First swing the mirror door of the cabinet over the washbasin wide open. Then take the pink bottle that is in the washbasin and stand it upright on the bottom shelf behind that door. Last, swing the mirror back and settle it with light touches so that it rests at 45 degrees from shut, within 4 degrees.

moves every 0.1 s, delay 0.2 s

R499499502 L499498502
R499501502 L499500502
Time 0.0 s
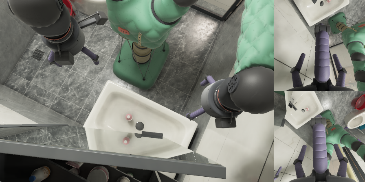C580 R460635304500600500411500546102e454601387 L548640268500600500411500546102e570600350

R499505502e500508497 L499505502e499507497
R500512502e500515497 L500512502e499515498
R500520502e500523497 L500520502e499523498
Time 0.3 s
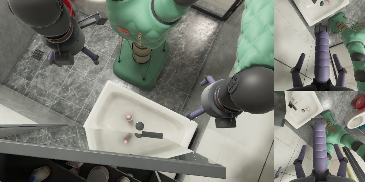C580 R460635303500600500411500546102e454602387 L548640268500600500411500545102e570600350

R500527502e500527498 L500526502e499527498
R499531502e499528500 L499531502e500528499
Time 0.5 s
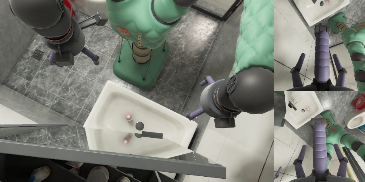C580 R460637304500600500411500546102e454605387 L548642268500600500411500546102e570604350

R499530503e499528500 L499530502e500528499
R499528503e499528499 L499527502e499528498
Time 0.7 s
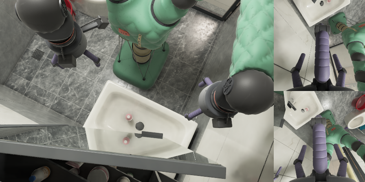C580 R460644303500600500411500546102e454609387 L548649268500600500411500546102e570608350

R499526502e500529498 L499525502e499528498
R500526502e500529497 L500525502e499529498
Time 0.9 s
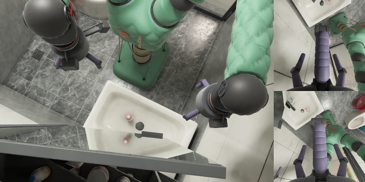C580 R460648304500600500411500546102e453613387 L548653268500600500411500546102e570612350

R500526502e500530497 L500526502e499529498
R500527502e500530498 L499527502e499530498
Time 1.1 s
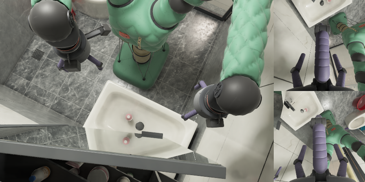C580 R460652304500600500411500546102e453618387 L548657268500600500411500546102e570617350

R499527502e500530497 L499527502e499530498
R499527502e500530497 L499527502e499529498
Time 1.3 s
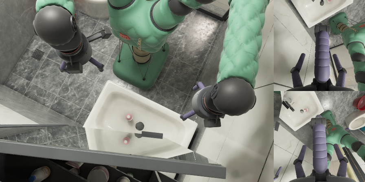C580 R460657304500600500411500546102e453623387 L548662268500600500411500546102e570622350

R499527502e500530498 L499527502e499529498
R499527502e500530497 L500526502e499529498
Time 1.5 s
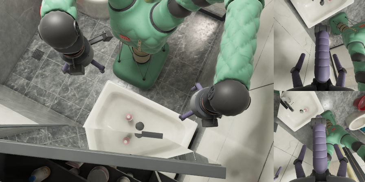C580 R460661304500600500411500546102e453627387 L548666268500600500411500546102e570626350

R499526502e500530497 L499526502e498530497
R499523502e501530496 L500522502e498530497
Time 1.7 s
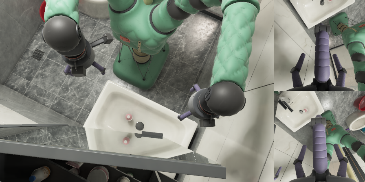C580 R460666304500600500411500546102e453632387 L548671268500600500411500546102e570631350

R500518502e502528495 L499518502e497527496
R500510502e502519496 Le498518497
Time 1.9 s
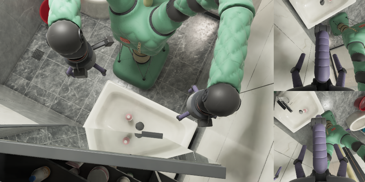C580 R460672304500600500411500546102e453637387 L548676268500600500411500545102e570636350

hold
hold
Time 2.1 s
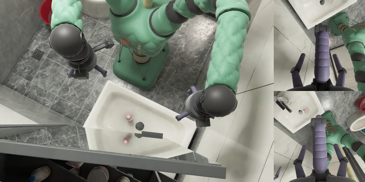C580 R460674304500600500411500546102e454641387 L548679268500600500411500545102e570639350

hold
hold
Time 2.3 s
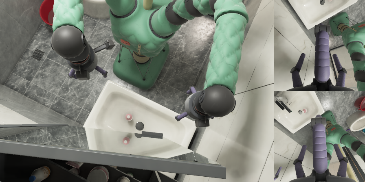C580 R460674304500600500411500546102e454641387 L548679268500600500411500545102e570640350

hold
hold
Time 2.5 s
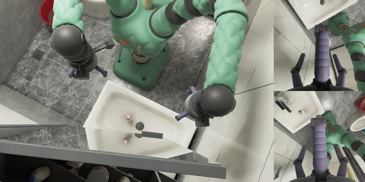C580 R460674304500600500411500546102e454641387 L548679268500600500411500545102e570640350

R495502507496496500478 L497501494498498504472
R491506513492492500460 L495504486496495509460
R487508520487488500460 L492507478495492514460
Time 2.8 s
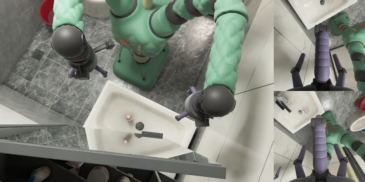C580 R460674304500600500411500546102e453641388 L548679268500600500411500545102e570640350

R485510524484485499460 L491508473493491517460
R484511526483483499500 L490508469493490519500
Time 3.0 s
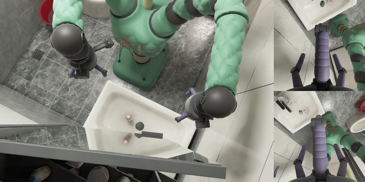C580 R458676306500600493408503539102e451638395 L547681264492600497409494542102e571640349

R483512527483483499460 L489508467492490520460
R483512527483483500460 L489509467492489520460
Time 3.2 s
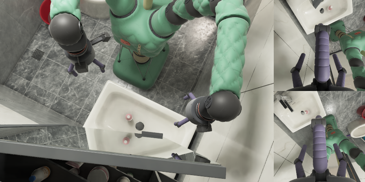C580 R456678309501599486406505533087e448636406 L545682260485599494408488538093e571641347

R483512527482483500460 L489509467492489520460
R484512527482483500460 L488508467492489520460
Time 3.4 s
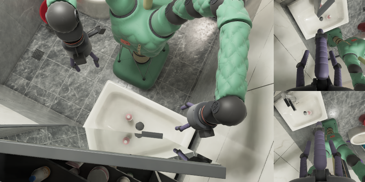C580 R453680313503597477403508522061e445634416 L544684255474596490408479534062e572642346

R484511527482483499460 L485508467492489520460
R484511526483483499478 L482507467491489519460
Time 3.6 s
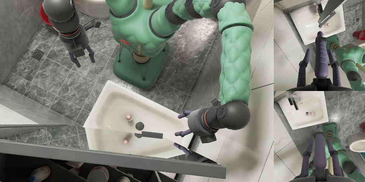C580 R451682317506594468401510512032e443634427 L542685249465592484409470529057e573643344

R484511526483483499500 L479506468491489519467
R484512527483483500500 L475505468492489520500
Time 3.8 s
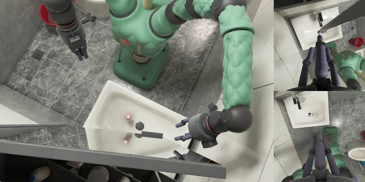C580 R448685322511590457401511498002e442635436 L539687242454586476412459524012e574644343

R484511527483483500500 L472504468492489520500
R484511527483483500500 L469504469492489520500
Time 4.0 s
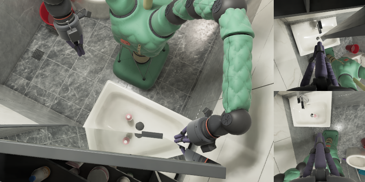C580 R446686325514586452401511490002e442636444 L536688238449581471414453522002e574645342

R484511527483483500500 L469504470492489519500
R484511527483483500500 L473503474493491516500
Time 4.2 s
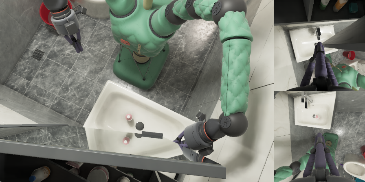C580 R443689330520581445403510480002e444637451 L531689232442573465419444519002e574646341

R484511526483483500500 L479502481494493513500
R487509522485486500500 L488500489496496508500
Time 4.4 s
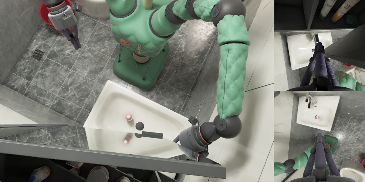C580 R441691334525576440405508469002e447638457 L526690227437565459424437516002e573647339

R490506517488489501500
R494503511
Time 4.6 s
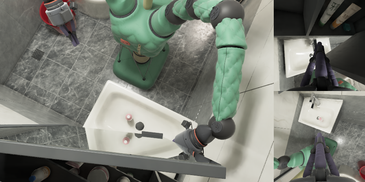C580 R438693339533568435409504458002e450638459 L522691224434559454429432515002e573648338

L499498501
R499499503499499500500
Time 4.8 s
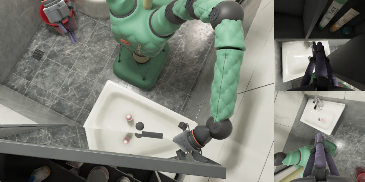C580 R436694340535565433411501455002e452638459 L522691223433558453429431515002e573648338

hold
hold
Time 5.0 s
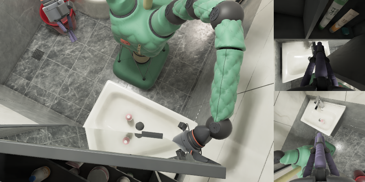C580 R436694341536564432412500453002e452638459 L522691223433558453430431515002e573648338

hold
hold
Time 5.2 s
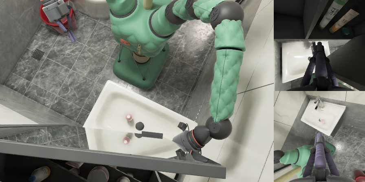C580 R436694341536564432412500453002e452638459 L522691223433558453430431515002e573648338

hold
R500498502 L500497503
R500498503 L500496503
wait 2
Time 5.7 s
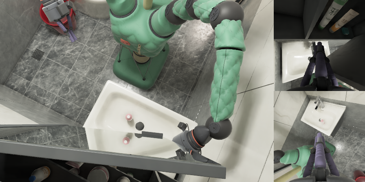C580 R436694341536564432412500453002e453638460 L522691223433558453430431515002e573648339

hold
hold
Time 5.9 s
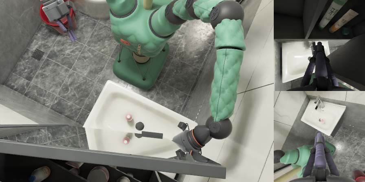C580 R436694342536564432412500453002e453638460 L522690223433558453429431515002e573648339

L500500509500500501500
L501500518501499501500
L503500528503499502500
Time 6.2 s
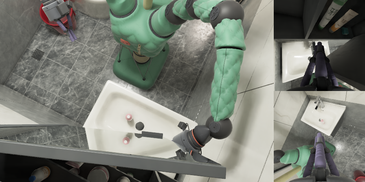C580 R436694342536564432412500453002e453638460 L522690223433558453430431515002e573648339

R500498502 L504499535505498502500
L504499540507498503500
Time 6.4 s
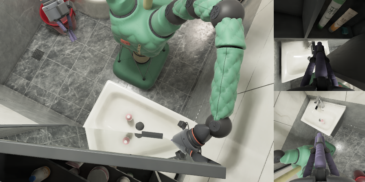C580 R436694341536564432412500453002e453638460 L522691226433557453430430515002e574646343

L503498542508497503500
L501498547509497504500
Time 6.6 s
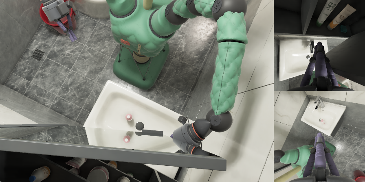C580 R436694342536564432412500453002e453638460 L523691232433558454431429512002e575644348

L500498552510497504500
L497498558511496505500
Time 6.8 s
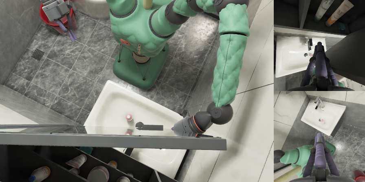C580 R436694342536564432412500453002e453638460 L524691238432558455432427508002e577642353

L495498563512496504500
L491498566513496504500
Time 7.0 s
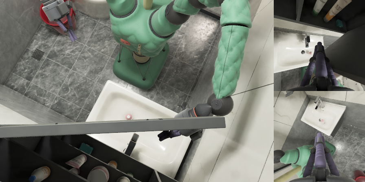C580 R436694341536564432412500453002e453638460 L524691247432559457434425502002e578640361

L487498568514496504500
L484498567514495504500
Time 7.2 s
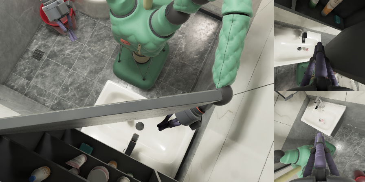C580 R436694342536564432412500453002e453638460 L522691260431560459437423494002e579638369

L481498566514495504500
L478498565513495504500
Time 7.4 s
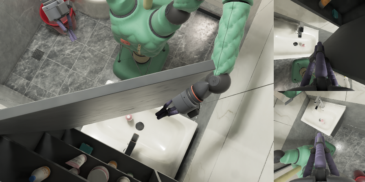C580 R436694342536564432412500453002e453638459 L520691271431561462439422486002e581637378

L475499564513495504500
L472498562513494504500
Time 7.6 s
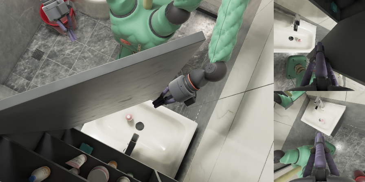C580 R436694342536564432412500453002e453638459 L518690278431562464441422480002e583637386

L469498561514493504500
L466498558514492504500
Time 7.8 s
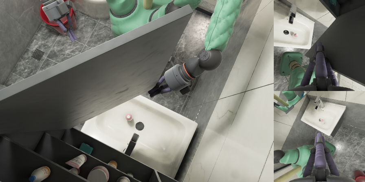C580 R436694342536564432412500453002e452638459 L512691291430564466444423471002e585638392

L463498556514492504500
L459498553514492504500
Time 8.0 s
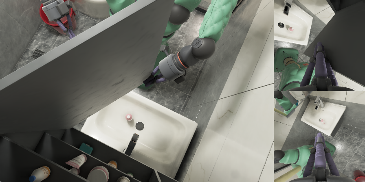C580 R436694342536564432412500453002e452638459 L507690301431565468447424462002e590641397

L455498549514492504500
L450498544514492504500
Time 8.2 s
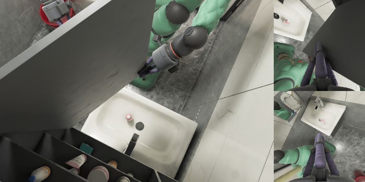C580 R436694342536564432412500453002e452638459 L503691307431566469449426456002e594643398

L446498539514491504500
L443498534514491503500
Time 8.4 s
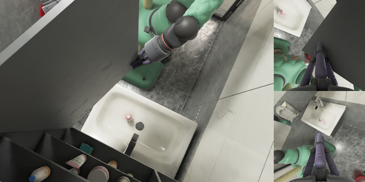C580 R436694342536564432412500453002e452638459 L495690315431567471453429448002e598644394

L442498530514491503500
L445498524513492503500
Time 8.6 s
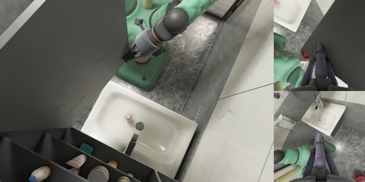C580 R436694342536564432412500453002e452638459 L484690323432568473458434438002e597644388

L450498519512492503500
L457498515510493503500
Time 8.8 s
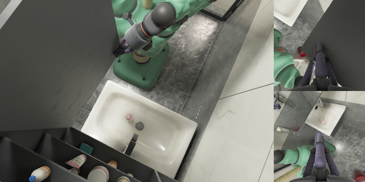C580 R436694342536564432412500453002e452638459 L475690327433570475462438431002e593642382

L463498512508494502500
L472499509506496502500
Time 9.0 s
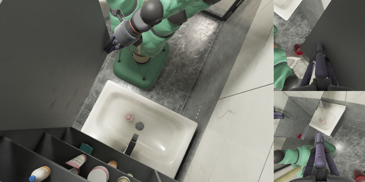C580 R436694342536564432412500453002e452638459 L469690329433570476465442427002e588641378

L481500505505497501500
L495502497503498501500
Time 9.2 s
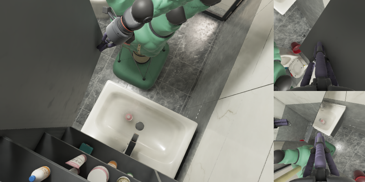C580 R436694342536564432412500453002e453638459 L463690331433571477468445423002e584639375

L510506489502498501500
L524512478
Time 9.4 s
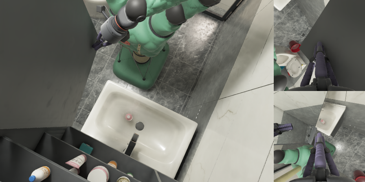C580 R436694342536564432412500453002e453638459 L460691331433571478470447421002e582639374

L534516471500498501500
L540519465
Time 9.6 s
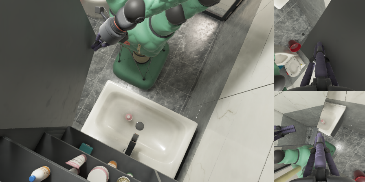C580 R436694342536564432412500453002e453638459 L461692329433571478470447420002e583639375

L544521462499498500500
L545521461499498500500
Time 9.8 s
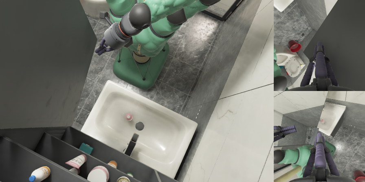C580 R436694342536564432412500453002e453638459 L468696323432570478472447420002e586640377

L545521461499497500500
L544521462
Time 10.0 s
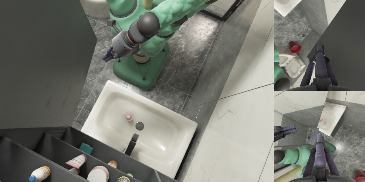C580 R436694342536564432412500453002e453638459 L474698318432570477472447420002e587640380

L542521463499497500500
L536518469
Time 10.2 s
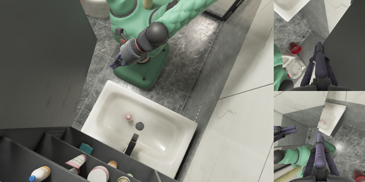C580 R436694342536564432412500453002e453638459 L481702311432570476473447420002e586640382

L529514476
L518509485
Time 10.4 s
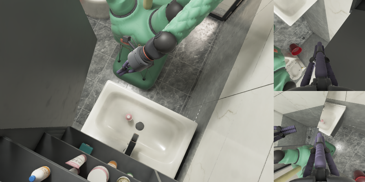C580 R436694342536564432412500453002e453638459 L489706304432569475475446419002e585640382

hold
hold
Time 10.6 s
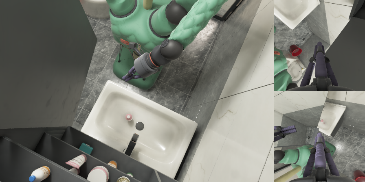C580 R436694342536564432412500453002e453638459 L492708301433569474475446419002e584639382

hold
hold
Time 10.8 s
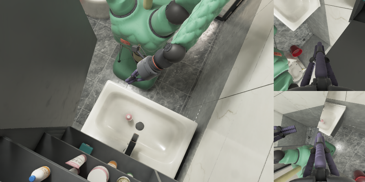C580 R436694342536564432412500453002e453638459 L493709300433569474475446419002e584639382

hold
hold
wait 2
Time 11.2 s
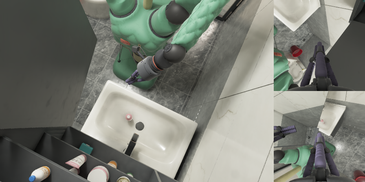C580 R436694342536564432412500453002e453638459 L493709300433570474475446419002e584639382

L501499501
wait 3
L501503498496503500510
L502508496492507499508
L503513493487511498500
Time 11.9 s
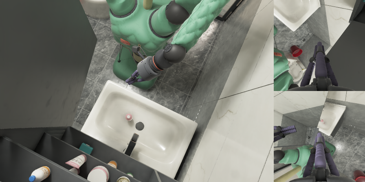C580 R436694342536564432412500453002e453638459 L493710299433569474474445421002e584639382

L503517492484513498514
L503518491483515498500
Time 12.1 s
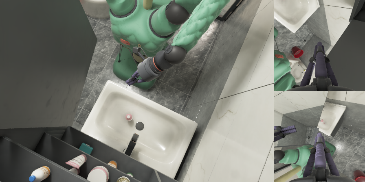C580 R436694342536564432412500453002e453638459 L494711298432568474470441425005e583639381

L503519490482515498512
L503519490482515497500
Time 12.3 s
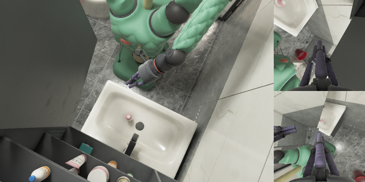C580 R436694342536564432412500453002e453638459 L494714297430566473464435434011e582640380

L503519491482515497507
L503519491482516497500
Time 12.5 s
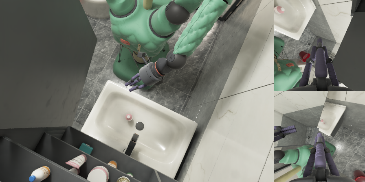C580 R436694342536564432412500453002e453638459 L494719294428564472456428447024e580641378

L503519491482516498506
L503520491481516498500
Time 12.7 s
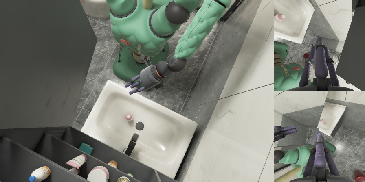C580 R436694342536564432412500453002e453638459 L495721293427563472452425455029e579642376

L503520491481516498506
L503519491481515497500
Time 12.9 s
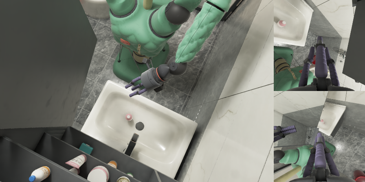C580 R436694342536564432412500453002e453638459 L495725292425561473447421468035e578644374

L503519491482515497506
L503519491482515497500
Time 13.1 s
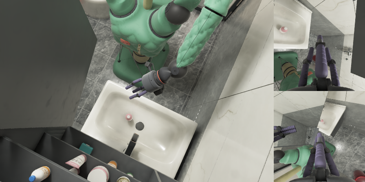C580 R436694342536564432412500453002e453638459 L495729289423558473443419485043e576646372

L503520491482516498505
L503519491482516498500
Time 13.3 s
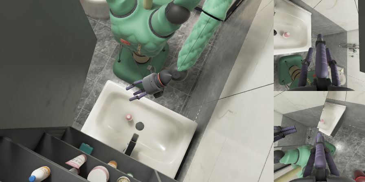C580 R436694342536564432412500453002e453638460 L496732288422557474441419498049e575648369

L503519491482516498506
L503519491482515497500
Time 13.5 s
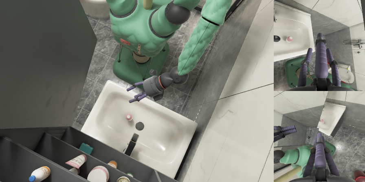C580 R436694342536564432412500453002e453638460 L496736286420555476441420511054e574650366

L503519491481515497506
L503520491481515497500
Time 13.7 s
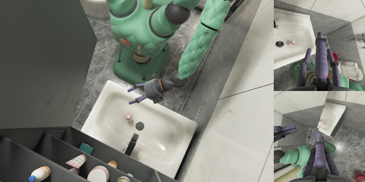C580 R436694342536564432412500453002e453638460 L496738285419554477442422521059e573652363

L503520491482516498506
L503520491482515498500
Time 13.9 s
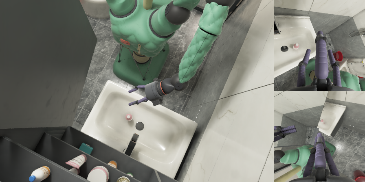C580 R436694342536564432412500453002e453638460 L497742283418553479443427538067e572655360

L503519491482515498506
L503520491482515498500
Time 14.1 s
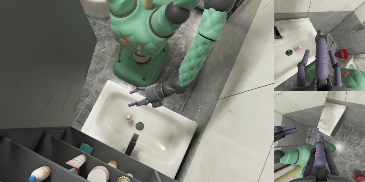C580 R436694342536564432412500453002e453638460 L497745282417552481446430547071e572658356

L503519491482515497506
L503520491482516497500
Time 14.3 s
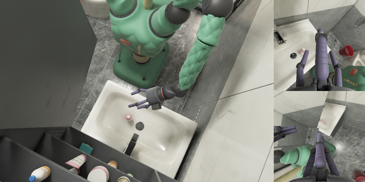C580 R436694342536564432412500453002e453638460 L498749279416551483451438561079e571660353

L503520492482516497506
L503519492482516498500
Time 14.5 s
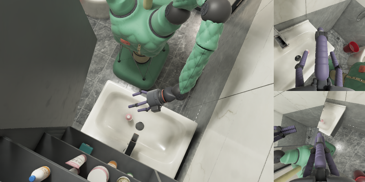C580 R436694342536564432412500453002e453638460 L498753278415551486456446571085e571663350

L503520491482515498506
L503523491482515498500
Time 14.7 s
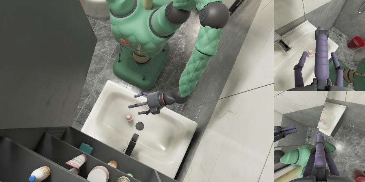C580 R436694342536564432412500453002e453638460 L498756276414550489462454580091e570666346

L502527490482515497505
L501536490483514497500
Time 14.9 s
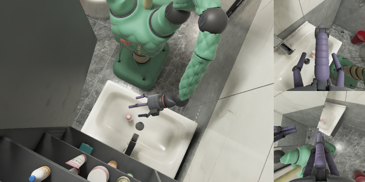C580 R436694342536564432412500453002e453638460 L499759275414550490467461586095e570669343

L501544489484513498500
L500552490488510498500
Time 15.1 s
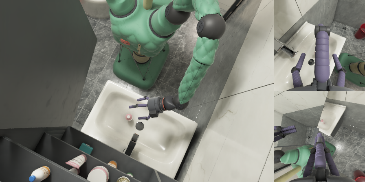C580 R436694342536564432412500453002e453638460 L499766273414551493476472593100e569673339

L499555491491508499500
L498557493
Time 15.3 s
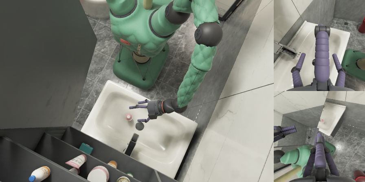C580 R436694342536564432412500453002e453638460 L499773271414551495481478596100e568680334

L498557494
L497557495
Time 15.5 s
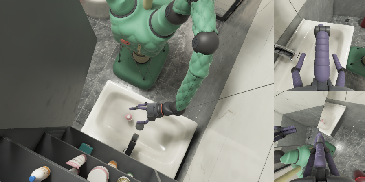C580 R436694342536564432412500453002e453638460 L499782270414551496485481597100e567687329

L497555495
L498547496
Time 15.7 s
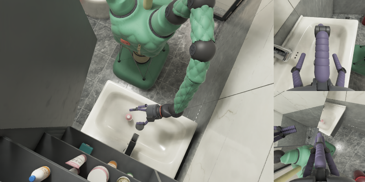C580 R436694342536564432412500453002e453638460 L498792269414551497485482597100e567694325

L498537497
L499522498499499499500
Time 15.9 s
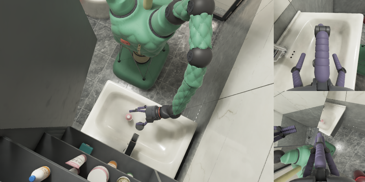C580 R436694342536564432412500453002e453638460 L498802267414551497485482597100e566701322

hold
hold
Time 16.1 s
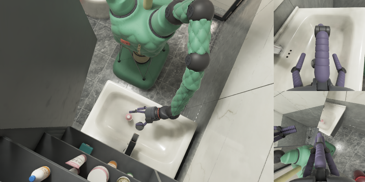C580 R436694342536564432412500453002e453638460 L497806267414551496485482597100e565705320

hold
hold
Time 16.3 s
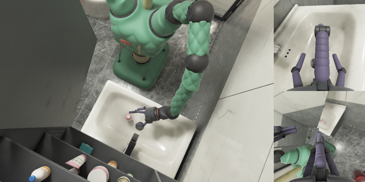C580 R436694342536564432412500453002e453638460 L497807267414552496484483597100e565705320

L496506501
L491513501
L486520501
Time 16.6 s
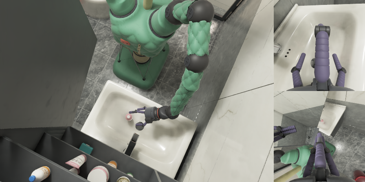C580 R436694342536564432412500453002e453638460 L497807267414552495484483597100e565706320

L483523500
L483525500
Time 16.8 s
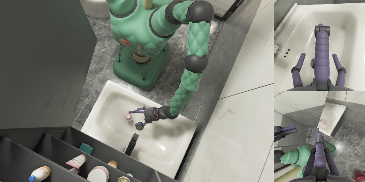C580 R436694342536564432412500453002e453638460 L496809267414552496484482597100e564708319

L482525500
L483525500499500500500
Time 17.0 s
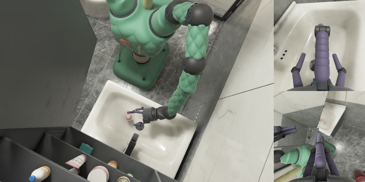C580 R436694342536564432412500453002e453638460 L492815267414552496485482597100e562712318

L483525500
L485522501
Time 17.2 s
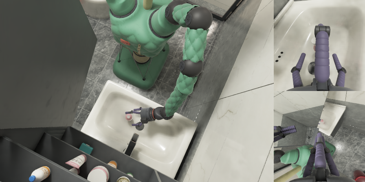C580 R436694342536564432412500453002e453638460 L490818267414552496485482597100e560716317

L488518501
L492510501
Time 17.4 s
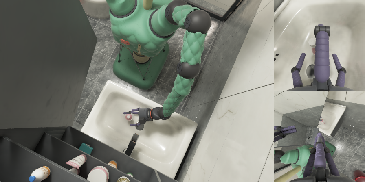C580 R436694342536564432412500453002e453638460 L487823267414551496485483597100e558720316

hold
hold
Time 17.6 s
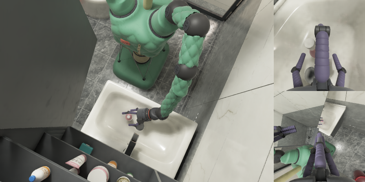C580 R436694342536564432412500453002e453638460 L485826267414551496485483597100e557723315

L500499501500500500460
L500499501500500500460
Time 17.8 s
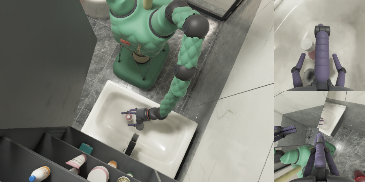C580 R436694342536564432412500453002e453638460 L485826267414552496485483597100e557723315

L500499501500500500460
L501498501500500500460
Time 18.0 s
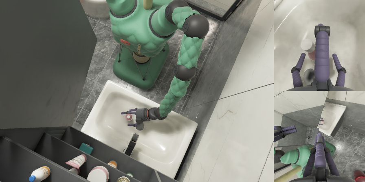C580 R436694342536564432412500453002e453638460 L484826267414552496485483597098e556723315

L501498501500500500460
L500498501500500500462
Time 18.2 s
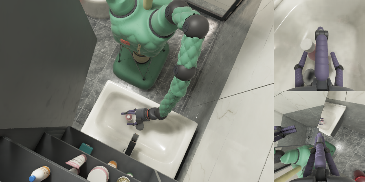C580 R436694342536564432412500453002e453638460 L484826267414552496485483597068e556723315

hold
hold
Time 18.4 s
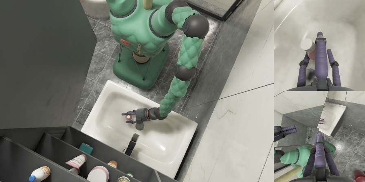C580 R436694342536564432412500453002e453638460 L485826267414552496485483597054e557723315

hold
hold
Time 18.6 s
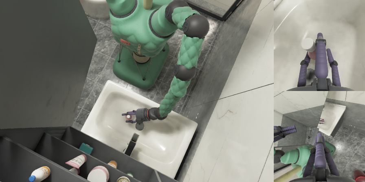C580 R436694342536564432412500453002e453638460 L485826267414552496485483597054e556723315

L501487501
L501475501
L501459501
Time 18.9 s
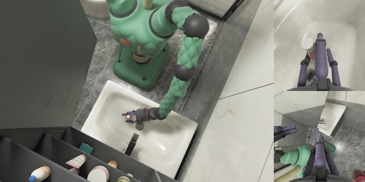C580 R436694342536564432412500453002e453638460 L484826267414552496485483597054e557722315

L501449503
L500443503
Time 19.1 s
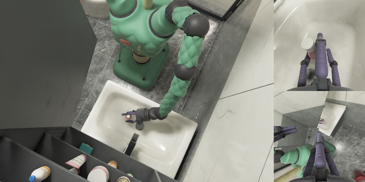C580 R436694341536564432412500453002e453638460 L485820267415552495484483597054e557718316

L499440503
L497438504500500501500
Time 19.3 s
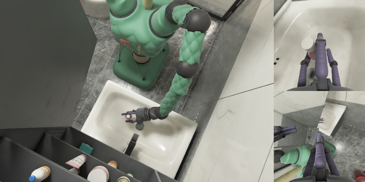C580 R436694342536564432412500453002e453638460 L485812267415552495484483597054e558710318

L495436504e504451515
L492434506500499501500
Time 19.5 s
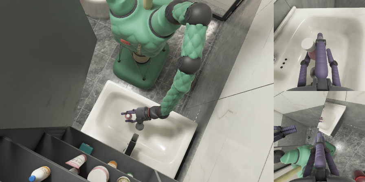C580 R436694342536564432412500453002e453638460 L485805267415552495484483597054e559702321

L490432506
L488431507500498500500
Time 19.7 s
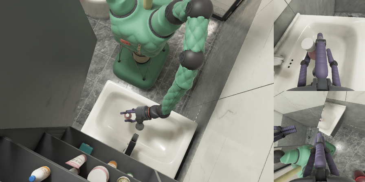C580 R436694342536564432412500453002e453638460 L484794268414552495484483597054e559694324

L488430507
L487430507500498500500
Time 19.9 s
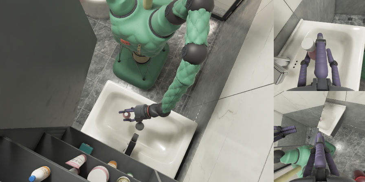C580 R436694342536564432412500453002e453638460 L482784269414551494483483597054e560686328

L486430505
L486431503500498501500
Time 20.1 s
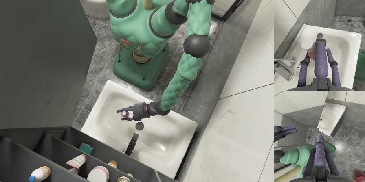C580 R436694342536564432412500453002e453638460 L479770270415552492481483597054e560679333

L485431503
L485430501500498501500
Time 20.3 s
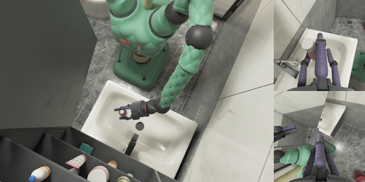C580 R436694342536564432412500453002e453638460 L478761271415552492480483597054e560672337

L485430500
L484430499500498500500
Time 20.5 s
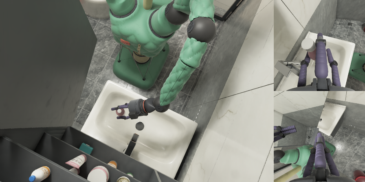C580 R436694342536564432412500453002e453638460 L475751271415551491479483596054e561667341

L484431498500498500500
L483431497
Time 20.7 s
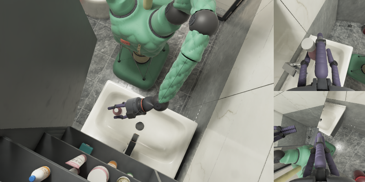C580 R436694342536564432412500453002e453638460 L473739271415551490478483596054e561662344

L483431496500498501500
L482431495500497501500
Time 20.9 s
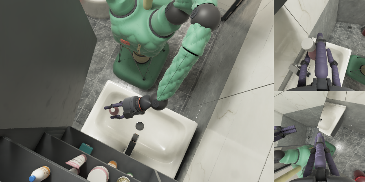C580 R436694342536564432412500453002e453638460 L470728270415552489477483596053e561658346

L482433493500496501500
L480439489500492500500
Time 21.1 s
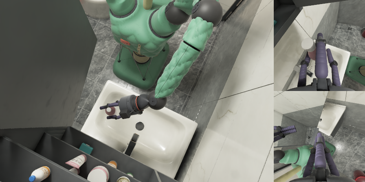C580 R436694342536564432412500453002e453638460 L467718270415552488476483596053e561655348

L478446484499487500500
L477458479499482500500
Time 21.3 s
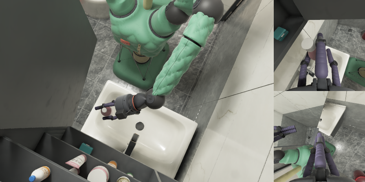C580 R436694342536564432412500453002e453638460 L463705268416552485472483595053e561653348

L477469477499479500500
L479477476500477501500
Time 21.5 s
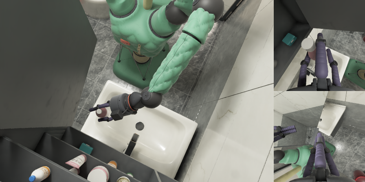C580 R436694342536564432412500453002e453638460 L460699265417552480466483593053e559651349

L480481476500477501500
L483484479499480501500
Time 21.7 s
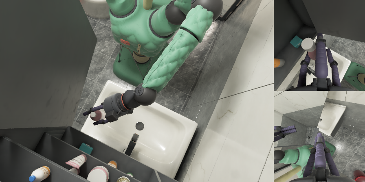C580 R436694342536564432412500453002e453638460 L456694261420552470456483588053e557649348

L486486483499483501500
L491490490
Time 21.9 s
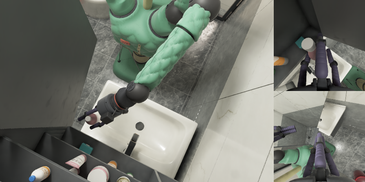C580 R436694342536564432412500453002e453638460 L452691256426552458443483580053e554648348

hold
hold
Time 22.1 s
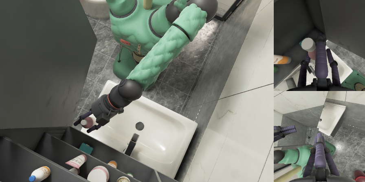C580 R436694342536564432412500453002e453638460 L450689254429552452437483576053e552648347

hold
hold
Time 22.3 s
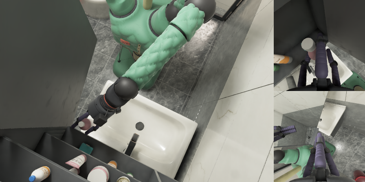C580 R436694342536564432412500453002e453638460 L449689254430551451436483575053e552648347

L493500494
L485502486500499500500
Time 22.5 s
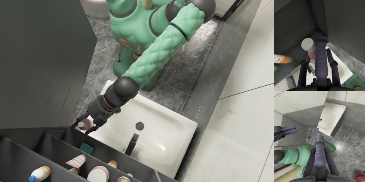C580 R436694342536564432412500453002e453638460 L449689254430551451436483575053e552648347

L477503478
L474504475
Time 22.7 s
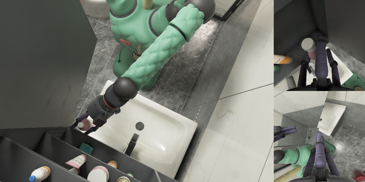C580 R436694342536564432412500453002e453638460 L448689252430551451436483575053e550649345

L472504474
L473503475
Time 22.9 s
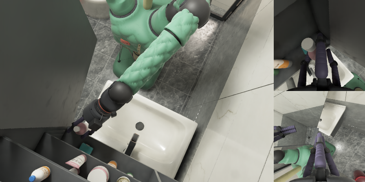C580 R436694342536564432412500453002e453638460 L443691248430552451435483574053e545651341

L476503477
L479503480
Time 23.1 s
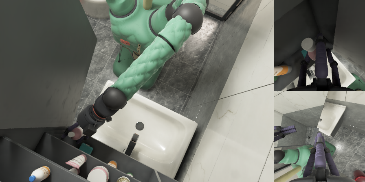C580 R436694342536564432412500453002e453638460 L437692242430552451435483574053e541653337

L483504484
L487504487
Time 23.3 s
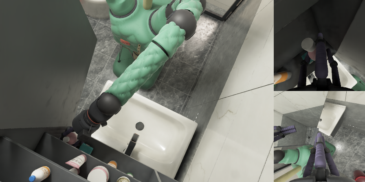C580 R436694342536564432412500453002e453638460 L434692239430552451435483574053e536656334

L492505492
L496505496
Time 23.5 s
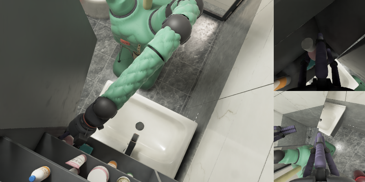C580 R436694342536564432412500453002e453638460 L431694236430552451435483574053e533658332

L500503500
L501501501
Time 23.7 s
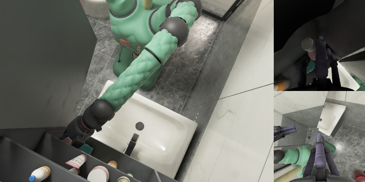C580 R436694342536564432412500453002e453638460 L430695236430551451435483574053e532659331

hold
hold
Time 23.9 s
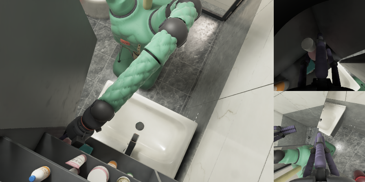C580 R436694342536564432412500453002e453638460 L430695236430551450435483574053e532659331

L501501501500500500521
hold
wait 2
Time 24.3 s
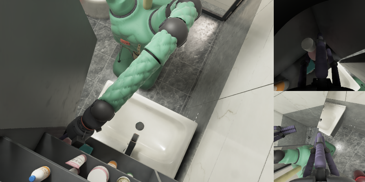C580 R436694342536564432412500453002e453638460 L430695236430551450435483574053e532659331

hold
hold
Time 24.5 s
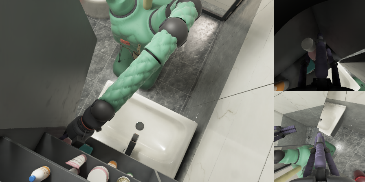C580 R436694342536564432412500453002e453638460 L430695236430551450435483574065e532659331

L502497502
L505495506
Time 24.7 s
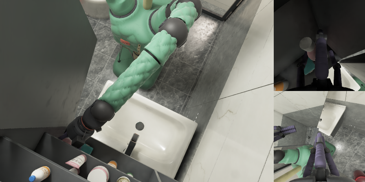C580 R436694342536564432412500453002e453638460 L430696236430551450435483574075e532659331

L509491512
L516485519
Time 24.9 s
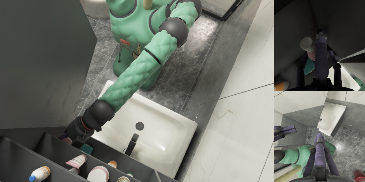C580 R436694342536564432412500453002e453638460 L431695236430551450435483574075e533659331

L524480525
L530476529
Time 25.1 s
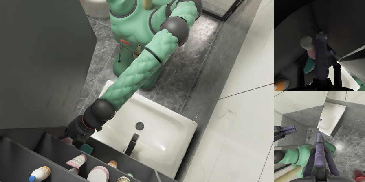C580 R436694342536564432412500453002e453638460 L433694238430551450435483574075e535657333

L533475532
L533477536
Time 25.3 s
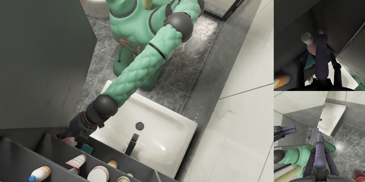C580 R436694342536564432412500453002e453638460 L436691242430551450435483574075e540653337

L532480540
L531484545
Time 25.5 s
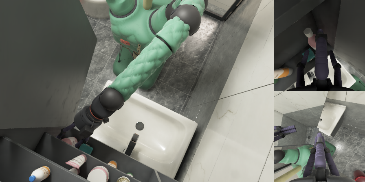C580 R436694342536564432412500453002e453638460 L441687247430551450435483574075e546650342

L529489548
L524493544
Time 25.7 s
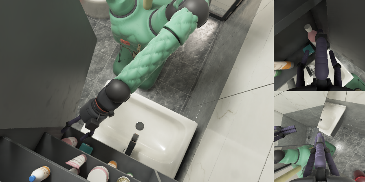C580 R436694342536564432412500453002e453638460 L446684253430551450435483574075e552647348

L518496535
L511498522
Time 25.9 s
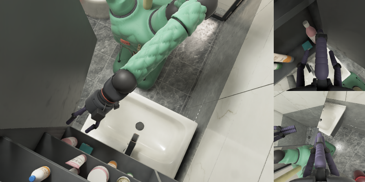C580 R436694342536564432412500453002e453638460 L451682261430551450435483574075e557645354

hold
hold
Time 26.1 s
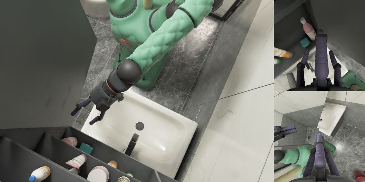C580 R436694342536564432412500453002e453638460 L454682266430551450435483574075e560644357

hold
hold
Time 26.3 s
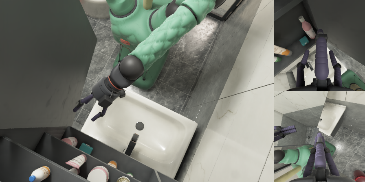C580 R436694342536564432412500453002e453638460 L454682268430551450435483574075e561644358

hold
hold
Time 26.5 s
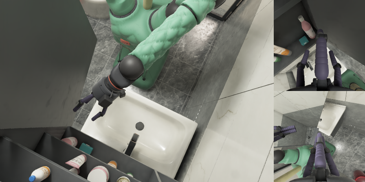C580 R436694342536564432412500453002e453638460 L454682268430551450435483574075e561644358

R509499499 L513498500
R518500496 L527498498500500499500
R525501495 L546498495
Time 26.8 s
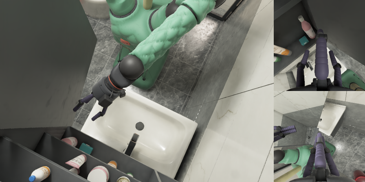C580 R437694341536564432412500453002e453638460 L456682268430551450435483574075e561644358

R527501494500499501500 L560499494501500499500
R525500495 L568500493501500499500
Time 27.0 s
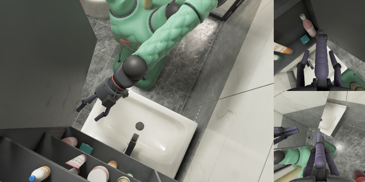C580 R440694340536564432412500453002e452639461 L461682267430552450435483574075e565644360

R522499495 L571500492501500498500
R523499495499501500500 L572500492
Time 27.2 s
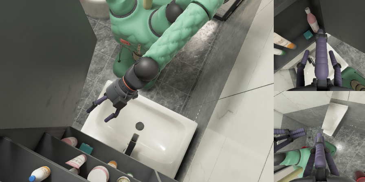C580 R444695339536565433412500453002e451639461 L472682266430552450435483574075e570643363

R526499494499502500500 L573499492501500498500
R533499492500503500500 L573500493
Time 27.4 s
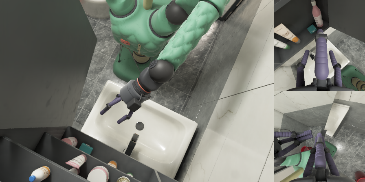C580 R448695338536565432412499453002e450639462 L486683264431553451435483574075e574643367

R540499489500504500500 L574500493501500498500
R548499484500506500500 L573500492501500498500
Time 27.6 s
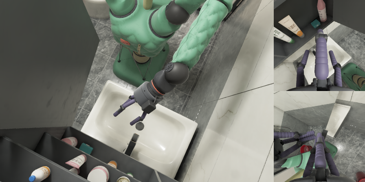C580 R452695337534565432411499454002e449640463 L495683263431554451435483574075e576643370

R552499480500508499500 L573500492501500498500
R554498475499509499500 L573500492501500498500
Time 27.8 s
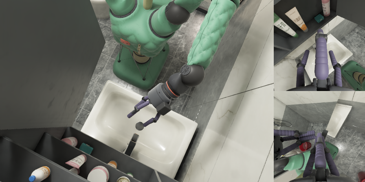C580 R461695334531565431409499458002e446641462 L510683261432554451435484574075e578643373

R555498472499509499500 L573500492501500498500
R555498469499508499500 L572500492502500498500
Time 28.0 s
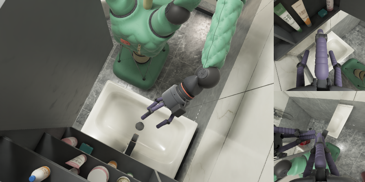C580 R470695329528565429407499463002e443641459 L522683259432555452435484574075e578643374

R553497466499508499500 L569500493
R550498463499508499500 L558500494
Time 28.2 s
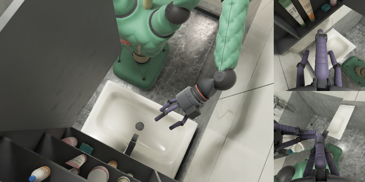C580 R476695325525565428406499467002e441640453 L531683258432556452435484574075e578642374

R547498460499509499500 L545500496
R544498458499509500500 L527499498
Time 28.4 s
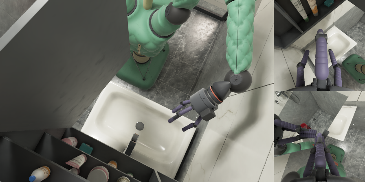C580 R485695319522565427404500471002e442638444 L541683257432556453435484574075e578642373

R539498457499509500500 L513499500
R533498459499509500500 L504499501500500499500
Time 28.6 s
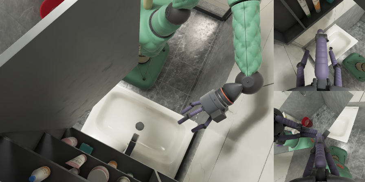C580 R494695310517565426403499477002e445636435 L548683256433557453434484574075e579642372

R527499463499508499500
R520499469499507499500 L499499502500500499500
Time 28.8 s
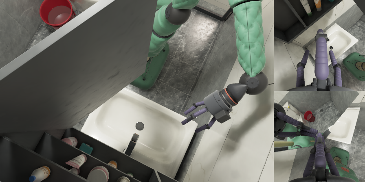C580 R498695305514565425402499481002e450636426 L548684256433557453434484574075e579642371

R515499473499505499500
R513498477499504500500
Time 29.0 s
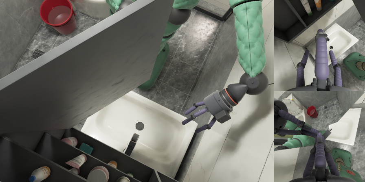C580 R503695298511565424401500486002e454636420 L548684256433557453434484574075e579642372

R511498478500504500500 L499498502
R510498481500504500500
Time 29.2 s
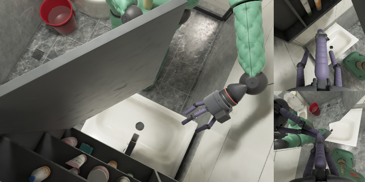C580 R505695294509564424401500488002e456636415 L548684256433557453434484574075e579642372

R507498485
R504498491
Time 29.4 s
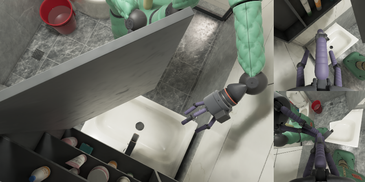C580 R507695290507565424400500490002e459636411 L548684256433557453434484574075e579642372

hold
hold
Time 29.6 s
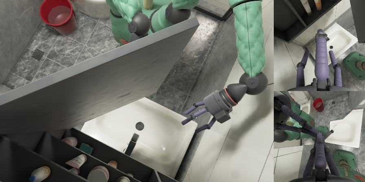C580 R508695289507565424400500491002e460637409 L548684256433557453434484574075e579642372

hold
R500499502
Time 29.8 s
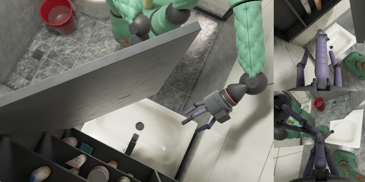C580 R508695288507564424400500491002e460637409 L548684256433557453434484574075e579642372

hold
R500499500500501500500
R501498497
R502498494500502500500
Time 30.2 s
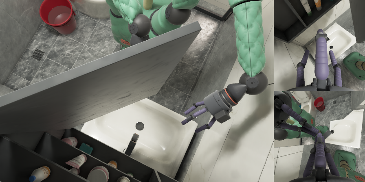C580 R508695288507564424400500491002e460637409 L548684256433557453434484574075e579642372

R503499492499502500500
R503499491499502500500
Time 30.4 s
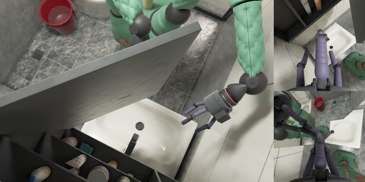C580 R508695288506565424400500492002e461637408 L548684256433557453434484574075e579642372

R503499492499502500500
R502498494500502500500
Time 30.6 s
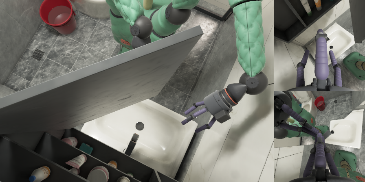C580 R509695286505564424400500493002e462637406 L548684256433557453434484574075e579642372

R501498497
hold
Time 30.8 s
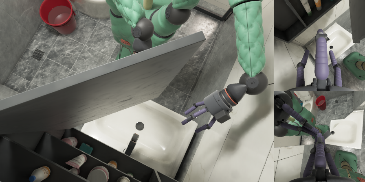C580 R509695284504564423400500494002e463637405 L548684256433557453434484574075e579642372

hold
hold
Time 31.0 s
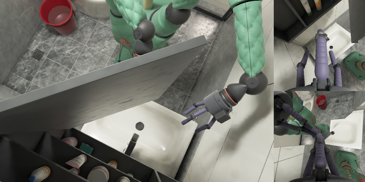C580 R509695283504564424400500495002e463638404 L548684256433557453434484574075e579642372

hold
hold
R499498502
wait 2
R493498511500500500510
R488498521500500500531
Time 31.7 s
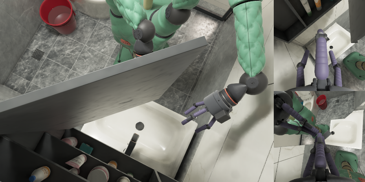C580 R509695284504564424400500495002e463637404 L548684256433557453434484574075e579642372

R481498534
R476498542500500500540
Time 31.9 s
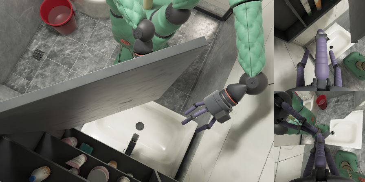C580 R507695287504564424400500495002e462637406 L548684256433557453434484574075e579642372

R474498546500500500540
R474499546500500500540e476497542
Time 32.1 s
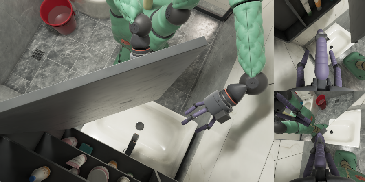C580 R504695292504564423400500495011e459636413 L548684256433557453434484574075e579642372

R478499539500500500532e480497535
R483499530
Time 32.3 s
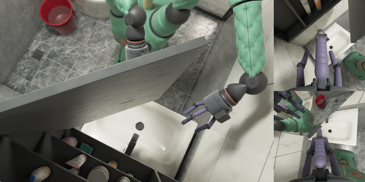C580 R500694299504564423400500495048e454636420 L548684256433557453434484574075e579642372

R490499518
R495499509
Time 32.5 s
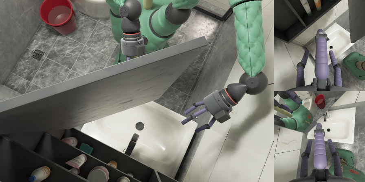C580 R497694305504564423400500494060e451636425 L548684256433557453434484574075e579642371

hold
hold
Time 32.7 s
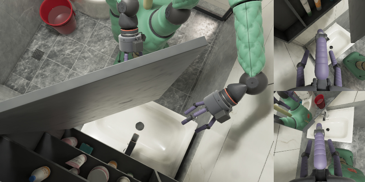C580 R496695307504564423400500495060e450636427 L548684256433557453434484574075e579642371

hold
hold
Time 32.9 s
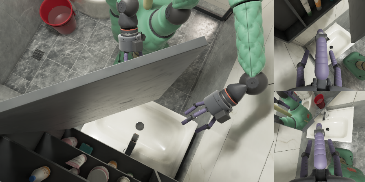C580 R496695307504564423400500495060e450636427 L548684256433557453434484574075e579642371

hold
hold
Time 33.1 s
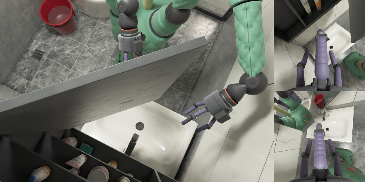C580 R496695307504564423400500495060e450636427 L548684256433557453434484574075e579642371

hold
hold
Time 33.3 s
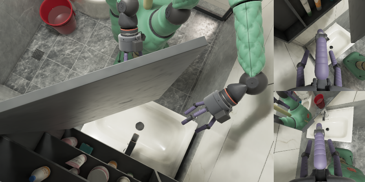C580 R496695307504564423400500495060e450636427 L548684256433557453434484574075e579642371

hold
hold
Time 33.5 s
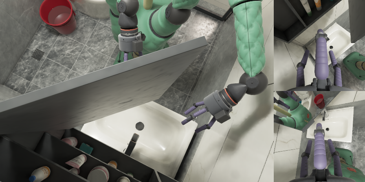C580 R496695307504564423400500495060e450636427 L548684256433557453434484574075e579642371

done
